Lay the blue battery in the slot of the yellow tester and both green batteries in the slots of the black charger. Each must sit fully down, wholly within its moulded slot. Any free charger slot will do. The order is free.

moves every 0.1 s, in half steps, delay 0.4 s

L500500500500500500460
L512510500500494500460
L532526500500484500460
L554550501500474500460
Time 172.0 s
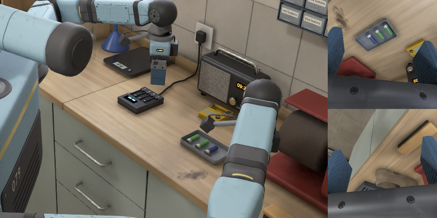C531 R556675480500600500503500600094e524641386 L507675588500600500503500600094e425651640

L571574503500464500464
L576588504500458500500
Re498500501 L575594502500456500500e569440488
L571598503501454497500e577426481
L570602505501452497500e588422472
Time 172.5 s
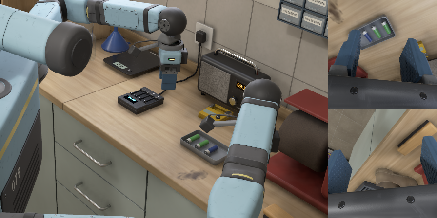C531 R556675480500600500503500600094e524641386 L516683588500600500488500599048e430648640

L560600504500456500500e594440466
L549594501500462500500e591448461
L533574501501470497500e572464465
L519544501501480497500e539484480
L509522499499490498500
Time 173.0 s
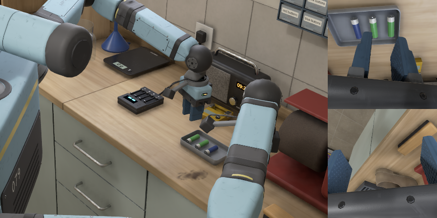C531 R556675480500600500503500600094e524641386 L537712589499600500445499584028e456629633

hold
hold
hold
L507518508e516494491
L513538514500498500500e533488481
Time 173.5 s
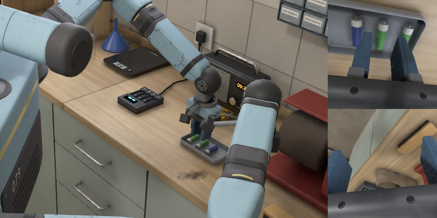C531 R556675480500600500503500600094e524641386 L542724589500600500432500573028e467624628

L511540510e531492482
L504532502e524494486
L500520500e521488485
L498512501e515488489
hold
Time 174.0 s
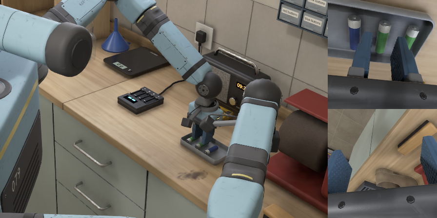C531 R556675480500600500503500600094e524641386 L544729590500600500431500573028e471623626

L500502500
L500502500500500500472
hold
hold
hold
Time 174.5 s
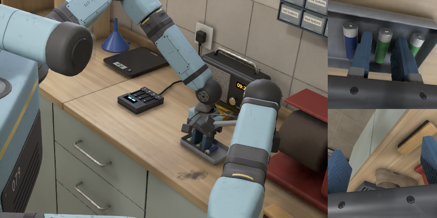C531 R556675480500600500503500600094e524641386 L544733591500600500432500573028e476621623

hold
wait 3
L500472500
L498446504500504500500
L484440523500532500500
L469448546500562500500
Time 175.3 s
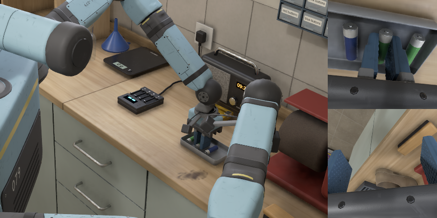C531 R556675480500600500503500600094e524641386 L544733591500600500432500573013e476621623

L461464560500580500500
L460476563501588502500
L458484564501592502500
L458488564501592502500
L461494560500584500500
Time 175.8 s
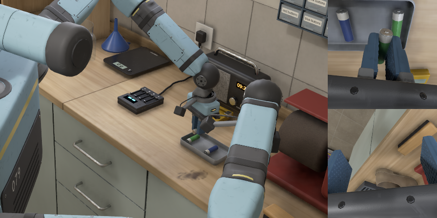C531 R556675480500600500503500600094e524641386 L540720597501600500458501591013e458622631

L465496555500576500500
L465498555503578501500e413660509
L461500560503584501500e427648494
L454504568501590502500e435604487
L456502567503592501500e445570486
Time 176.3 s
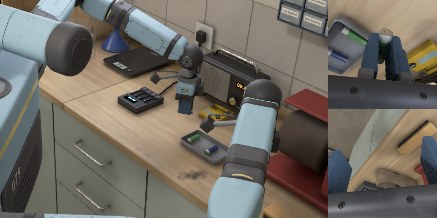C531 R556675480500600500503500600094e524641386 L529716614500600499539501592013e434644640

L456504567503592501500e451550487
L456506567501594502500e456534488
L456508567501594502500e459524489
L456510567500594500500e462516490
L458514566502590499500e465510492
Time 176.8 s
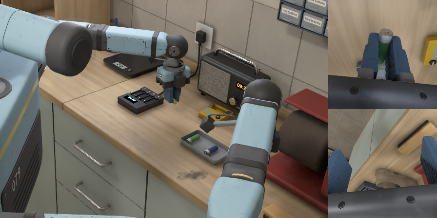C531 R556675480500600500503500600094e524641386 L518716631501600500594500534013e416673637

L463516559502582499500
L471516545501566502500
L482514529501542502500
L490508515500524500500
hold
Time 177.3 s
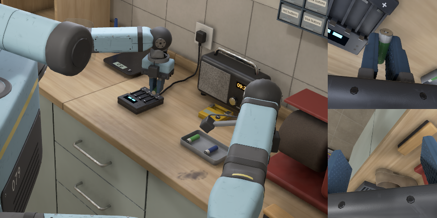C531 R556675480500600500503500600094e524641386 L507719647500600500590499456013e408677634

hold
hold
L493506492490500511500
L485512486481500523500
L485514486477500525500
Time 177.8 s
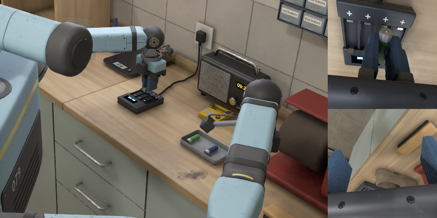C531 R556675480500600500503500600094e524641386 L502722655500600500568500427013e405678634

L488516488478500522500
L494516494487500514500
L497514499
L501508502
L504506502504500495500
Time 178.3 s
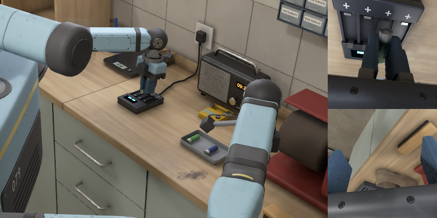C531 R556675480500600500503500600094e524641386 L500724652487598488568500427013e408675635

L504508502511500487500
L500510500518500480500
L497510499522500478500
L497510499520500479500
L499506498513500486500
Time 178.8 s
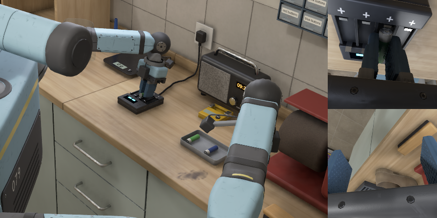C531 R556675480500600500503500600094e524641386 L500727652482597484568500427013e411673636

hold
hold
L500502500498500501510
L500502500498500501505
hold
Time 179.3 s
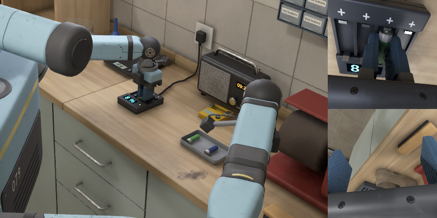C531 R556675480500600500503500600094e524641386 L499729652500600500568500427013e401681632

hold
L500496500
L500486500
L500478500
L501484502
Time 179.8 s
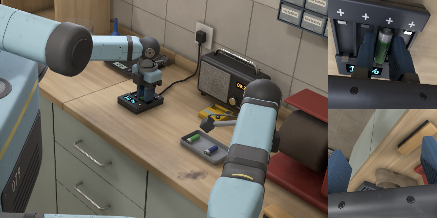C531 R556675480500600500503500600094e524641386 L499730652500600500568500427018e401681632

L501492502
hold
hold
L500500500500500500482
hold
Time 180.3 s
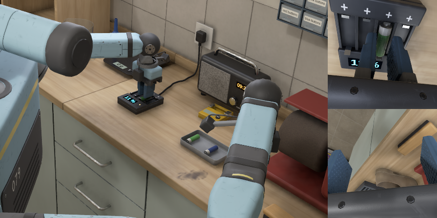C531 R556675480500600500503500600094e524641386 L500726652500600500568500427018e401680632

hold
hold
L500502500
L500506500e498496501
L500510500e498496501
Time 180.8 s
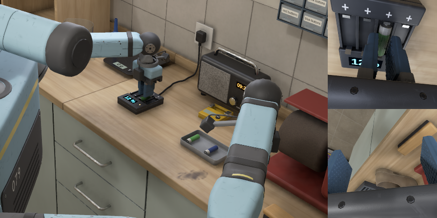C531 R556675480500600500503500600094e524641386 L500726652500600500568500427003e402680632

L500512500e498496501
L500510500
L500508500
hold
hold
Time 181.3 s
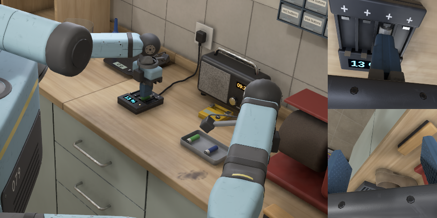C531 R556675480500600500503500600094e524641386 L500727652500600500568500427000e402680632

hold
hold
hold
L504482495
L513460486500500500528
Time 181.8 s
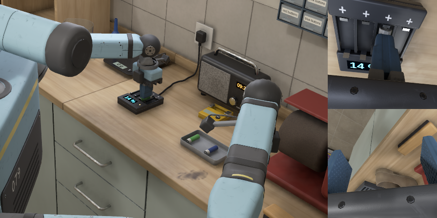C531 R556675480500600500503500600094e524641386 L500728652500600500568500427000e402679633

L539452452
L564458419
L576472405
L579484401e582424526
L579492401e593394525
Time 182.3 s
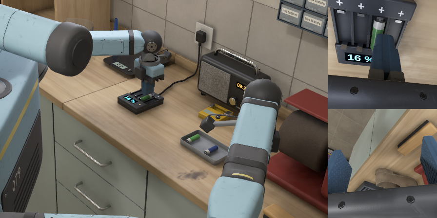C531 R556675480500600500503500600094e524641386 L502722649500600500568500427000e402679633

L577494402e609366515
L575498406e622350498
L574504408500498500500e633356478
L574510408
L578514404
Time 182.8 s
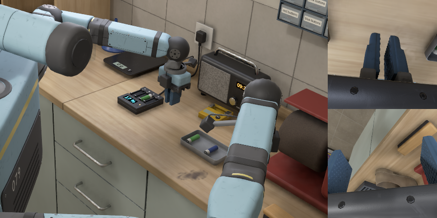C531 R556675480500600500503500600094e524641386 L523717623500600500568500427021e422661639

L573520407
L565526416e613454436
L546524441e584466446
L528518465
L513510486
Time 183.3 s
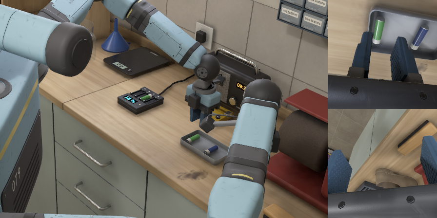C531 R556675480500600500503500600094e524641386 L545719594499600501569501427028e466624628

L502504496
hold
hold
L494520494
L487538486e520498486
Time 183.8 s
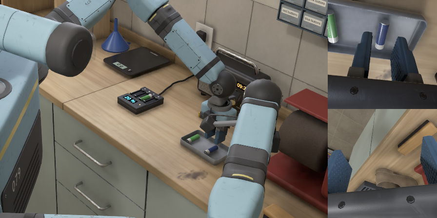C531 R556675480500600500503500600094e524641386 L552724585500600501569501427028e479619620

L489540490e526492480
L498530497e520498486
L500520500e512504493
L498512501e505504497
L500506500e502502499
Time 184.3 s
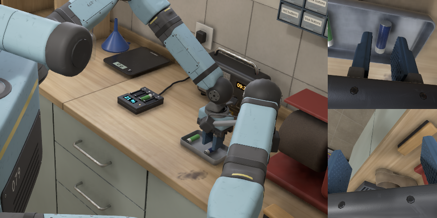C531 R556675480500600500503500600094e524641386 L551729584500600500569500427028e481620619

L500502500
hold
L500500500500500500472
L500500500
hold
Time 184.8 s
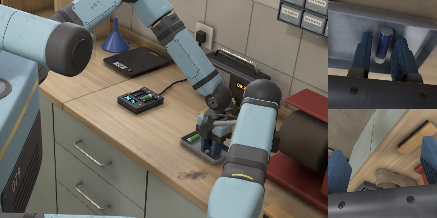C531 R556675480500600500503500600094e524641386 L551733583500600500569500427028e484620617

hold
hold
hold
L500476500
L500450504500496500500
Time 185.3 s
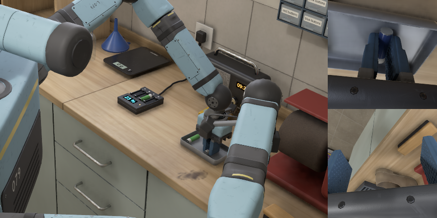C531 R556675480500600500503500600094e524641386 L551733583500600500569500427013e484620617

L500438528500476500500
L498438557500452500500
L499454577499436498500
L500474588502428496500e460490519
L505486592506424494500
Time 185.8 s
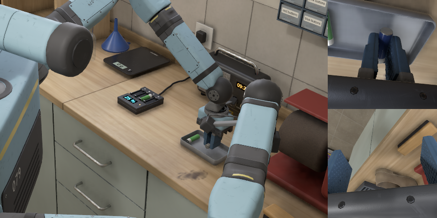C531 R556675480500600500503500600094e524641386 L551726585500600500571500430013e481618618

L506490594509422488500
L507496595511422482500
L510502596510424481500
L513508594507426480500e497500502
L517512592505426481500e504504500
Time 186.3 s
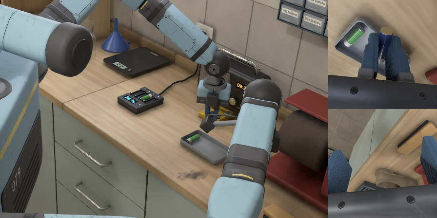C531 R556675480500600500503500600094e524641386 L551717607503600503599497488013e469615624

L520516581500432484500e513514499
L520522570495442487500e521518497
L518520547496466493500e520516495
L515514526
L509506511
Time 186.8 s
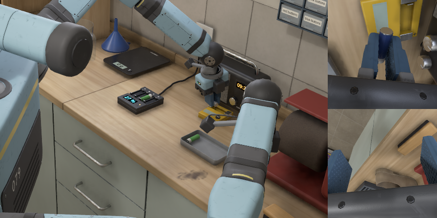C531 R556675480500600500503500600094e524641386 L555719635514598516577479561013e466616626

L502500503502500499500
L499500498
hold
L502502499501500502500
L507506496509500511500
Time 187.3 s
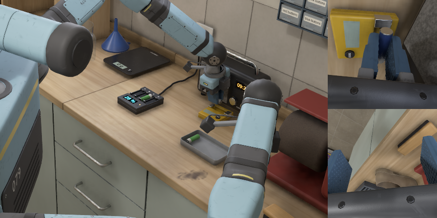C531 R556675480500600500503500600094e524641386 L558722643515597517566478572013e470619625

L514512492518500519500
L520512491524500525500
L518512492521500525500
L510512494513500514500
L502514499
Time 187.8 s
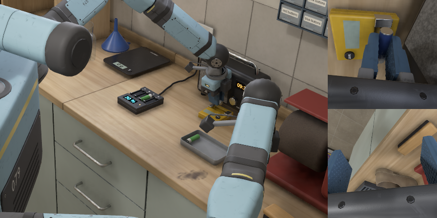C531 R556675480500600500503500600094e524641386 L559723642510597521567477571013e473618623

L500510500
L503506498495500496500
L503506498488500488500
L500508500482500481500
L498508501479500475500
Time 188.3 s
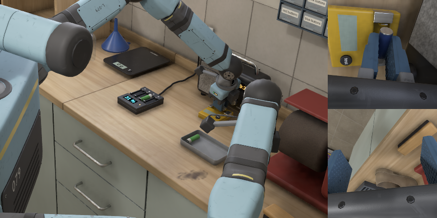C531 R556675480500600500503500600094e524641386 L562727640497594534570478568013e487618614

L498506501480500477500
L500504500487500486500
hold
L500500500
hold
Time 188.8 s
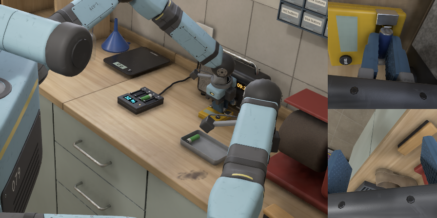C531 R556675480500600500503500600094e524641386 L562729640512597520566477571013e480621620

L498500501500500500510
L500500500500500500504
L500500500
hold
L500500500
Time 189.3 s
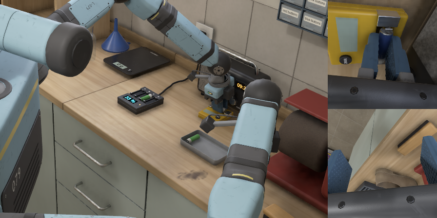C531 R556675480500600500503500600094e524641386 L562729640515597517566477572013e476623623

L497488499
L496480498
L499484498
L500494500
hold
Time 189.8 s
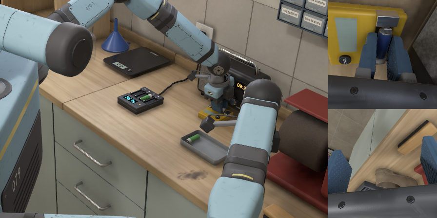C531 R556675480500600500503500600094e524641386 L562729640515597517566477572017e476623623

L500500500500500500483
hold
hold
hold
L500502500
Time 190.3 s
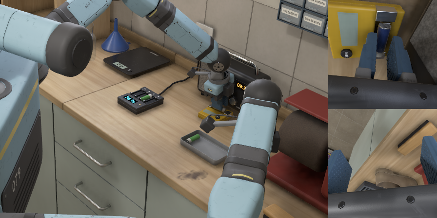C531 R556675480500600500503500600094e524641386 L562726640515597517566477572017e474621624

L500508500
L500516500
L500516500
L500514500
hold
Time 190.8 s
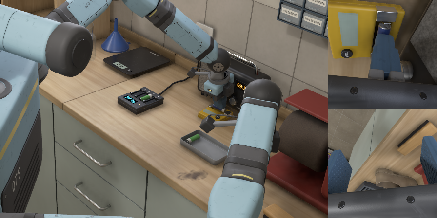C531 R556675480500600500503500600094e524641386 L561726640515597517566477572000e474621624

L500508500
hold
hold
L493486492e491484501
L484464481499506503500e477470504
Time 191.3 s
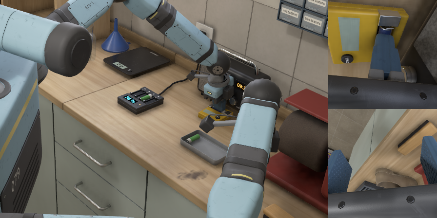C531 R556675480500600500503500600094e524641386 L561728640516597517565477572000e476623623

L472450461503530505500e459462510
L461452442506556510500
L457464430504574519500
L458480427500584523500
L459492426495588524500
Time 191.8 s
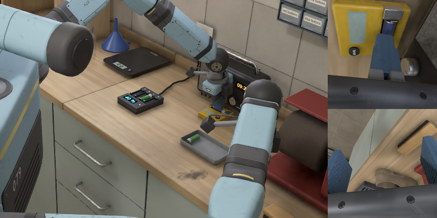C531 R556675480500600500503500600094e524641386 L559724637515598516569478569000e473619624

L460496424490590522500e483508510
L461504421489590518500e490506506
L463512424492588514500
L469524435494580510500
L476530447496570505500
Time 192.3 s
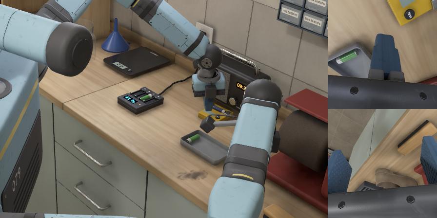C531 R556675480500600500503500600094e524641386 L547716615506600506600495493000e462616628

L483526466498550501500
L490518483500530500500
L496510493500514500500
hold
hold
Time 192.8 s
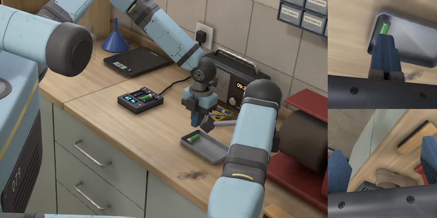C531 R556675480500600500503500600094e524641386 L539722600500600500575500433000e462618628

hold
L495516499
L490530499
L493532500
L498524501
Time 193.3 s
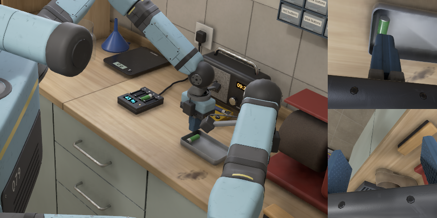C531 R556675480500600500503500600094e524641386 L538723598500600500568500426000e463619628

L500516500
L502510499
L502504496
L504504495
L508504493
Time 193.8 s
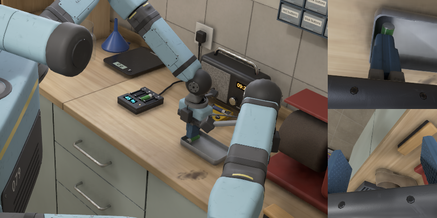C531 R556675480500600500503500600094e524641386 L537730598500600500568500427000e465621628

L508504491
L508504491
L508502493
L504496495
L502490499500498500526
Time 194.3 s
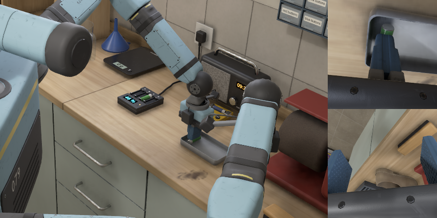C531 R556675480500600500503500600094e524641386 L538731597500600500568500427000e467621627

L500488500
L501490497
hold
hold
hold
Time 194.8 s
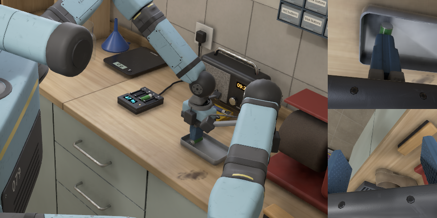C531 R556675480500600500503500600094e524641386 L540729596500600500569500427000e468620626

hold
hold
L500510500
L502520499500498500500
L502522499
L500518500
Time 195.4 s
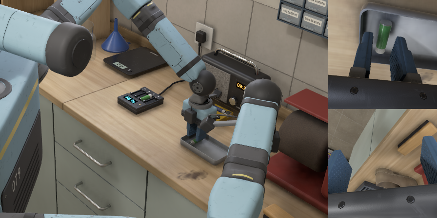C531 R556675480500600500503500600094e524641386 L540728595500600500569500427026e468619626

L500510500
hold
hold
L500500500500500500474
hold
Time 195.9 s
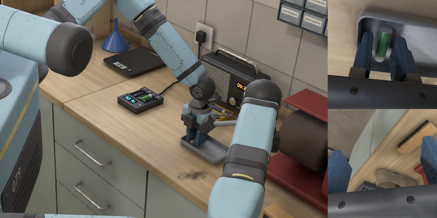C531 R556675480500600500503500600094e524641386 L540733595500600500569500428026e471621625

L499500503
hold
L500498500
hold
hold
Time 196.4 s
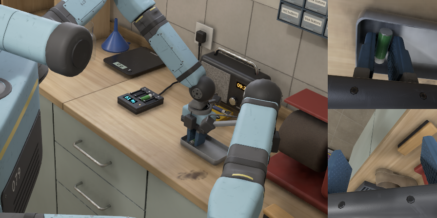C531 R556675480500600500503500600094e524641386 L540733595500600500569500428014e471621625

hold
L500474500
L498450504500494500500
L482440520500468500500
L464448542500440500500e424488528
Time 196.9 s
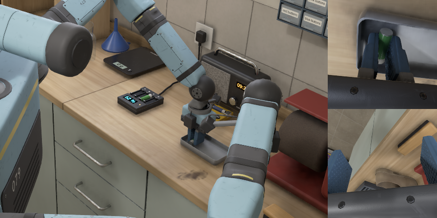C531 R556675480500600500503500600094e524641386 L540733595500600500569500428013e471621625

L457462553500422500500
L454476557500410500500
L454484559501408502500e424514524
L451490559499408503500e432496514
L449492560501408502500e450472501
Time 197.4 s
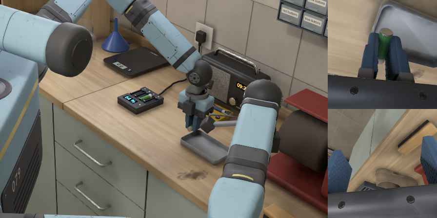C531 R556675480500600500503500600094e524641386 L535720601501600500588499453013e454619631

L449494560501408502500e463452492
L450496561501406502500e475442485
L450498561501406502500e481446483
L450500561500408500500e484450481
L452502560500410500500e487456482
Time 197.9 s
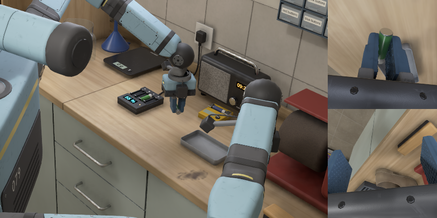C531 R556675480500600500503500600094e524641386 L523717616500600500596500529013e439618635

L450504561501408502500e493462483
L451506559501408502500e496466486
L451510559500410500500e497474488
L453512558500410500500e500478488
L457514553500416500500
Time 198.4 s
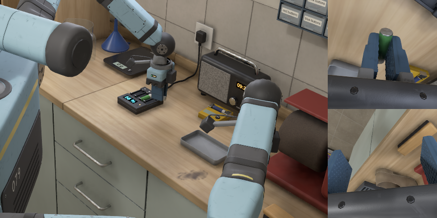C531 R556675480500600500503500600094e524641386 L509716632500600500537500593013e434604630

L462516545501428502500
L474514531501450502500
L485510518500470500500
L495506507500486500500
hold
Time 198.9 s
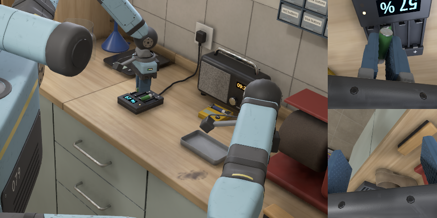C531 R556675480500600500503500600094e524641386 L496719648500600499454501589013e433598627

L500500500
hold
L501500502498500501500
L507504505487500505500
L515508510471500510500
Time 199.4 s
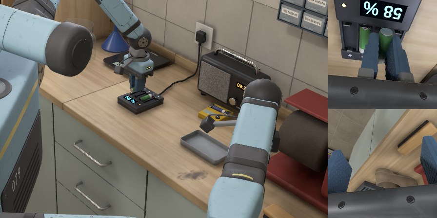C531 R556675480500600500503500600094e524641386 L492722653500600500432500573013e434598627

L517514513464498514500e495570531
L513516511466496513500
L507516505475496501500
L503514501483496491500
L503508501491496489500
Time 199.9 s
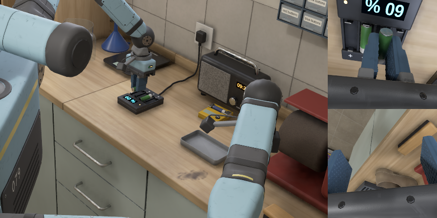C531 R556675480500600500503500600094e524641386 L494722654496599489432505573013e432605631

L504506502499498491500
L504506502508500486500
L498508501517500481500
L497506499521500476500
L498506497522500478500
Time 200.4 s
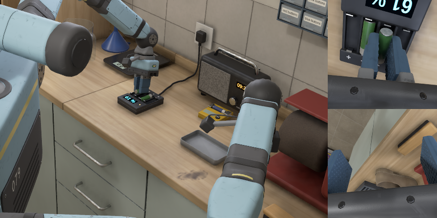C531 R556675480500600500503500600094e524641386 L496726656496595468429520568013e430617635

L499504498514500487500
hold
hold
L500500500500500500510
L500500500500500500504
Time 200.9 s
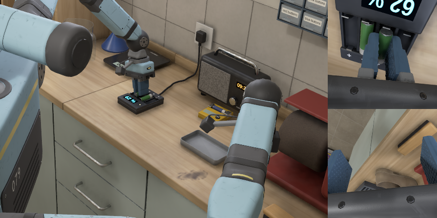C531 R556675480500600500503500600094e524641386 L496728656515598483433522571013e427611633

hold
hold
L500498500
L498488504
L496480505
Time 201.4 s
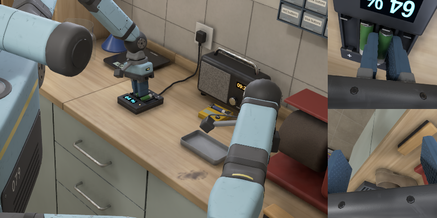C531 R556675480500600500503500600094e524641386 L496728656515598484434522571017e427611633

L498482501505500504500
L500492500512500512500e531474489
L502500499520500518500e559466482
L503504498525500523483
L503502498518500515500
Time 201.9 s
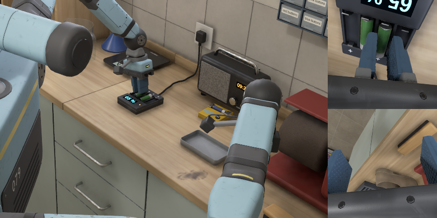C531 R556675480500600500503500600094e524641386 L495726656515598484433522572017e426609633

L502500499506500506500
hold
hold
L502506499
L502514499
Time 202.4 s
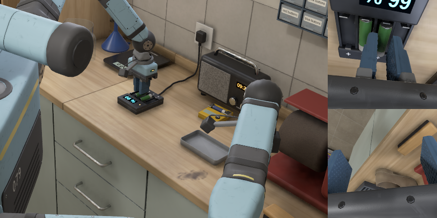C531 R556675480500600500503500600094e524641386 L496725656500600500432500573005e439601628

L500516500
L498512501
hold
hold
hold
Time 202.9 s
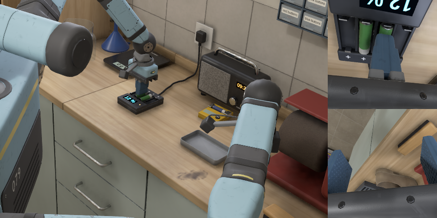C531 R556675480500600500503500600094e524641386 L496727656500600500432500573000e440603629

hold
L498490501
L497470499500500500540
L489444490500500500540
L479428480500500500540
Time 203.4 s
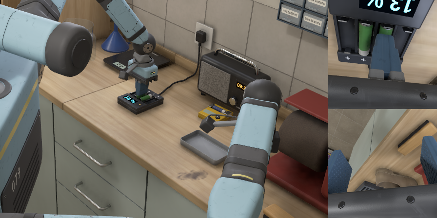C531 R556675480500600500503500600094e524641386 L496728656500600500432500573000e440603629

L474432476500500500540e475438466
L476448479500500500540
L486472487500500500540
L495492496498500501525
hold
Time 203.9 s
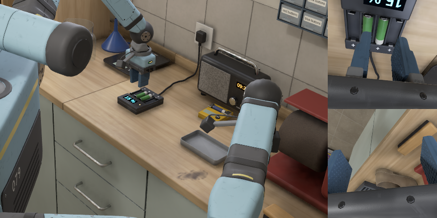C531 R556675480500600500503500600094e524641386 L493715653500600500432500573041e435594625

hold
hold
hold
hold
hold
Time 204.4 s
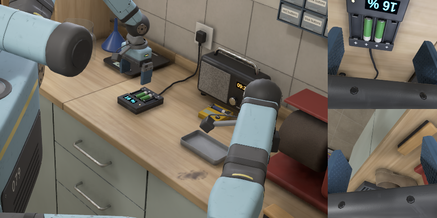C531 R556675480500600500503500600094e524641386 L490710651500600500432500573094e432587621

hold
hold
hold
hold
hold
hold
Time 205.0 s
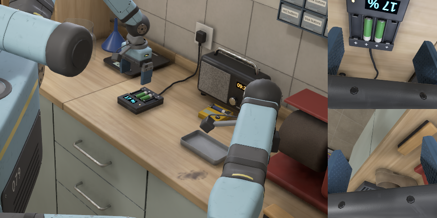C531 R556675480500600500503500600094e524641386 L490710651500600500432500573094e432587621

hold
hold
hold
hold
hold
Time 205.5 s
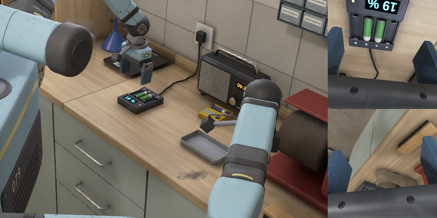C531 R556675480500600500503500600094e524641386 L490710651500600500432500573094e432588621

done
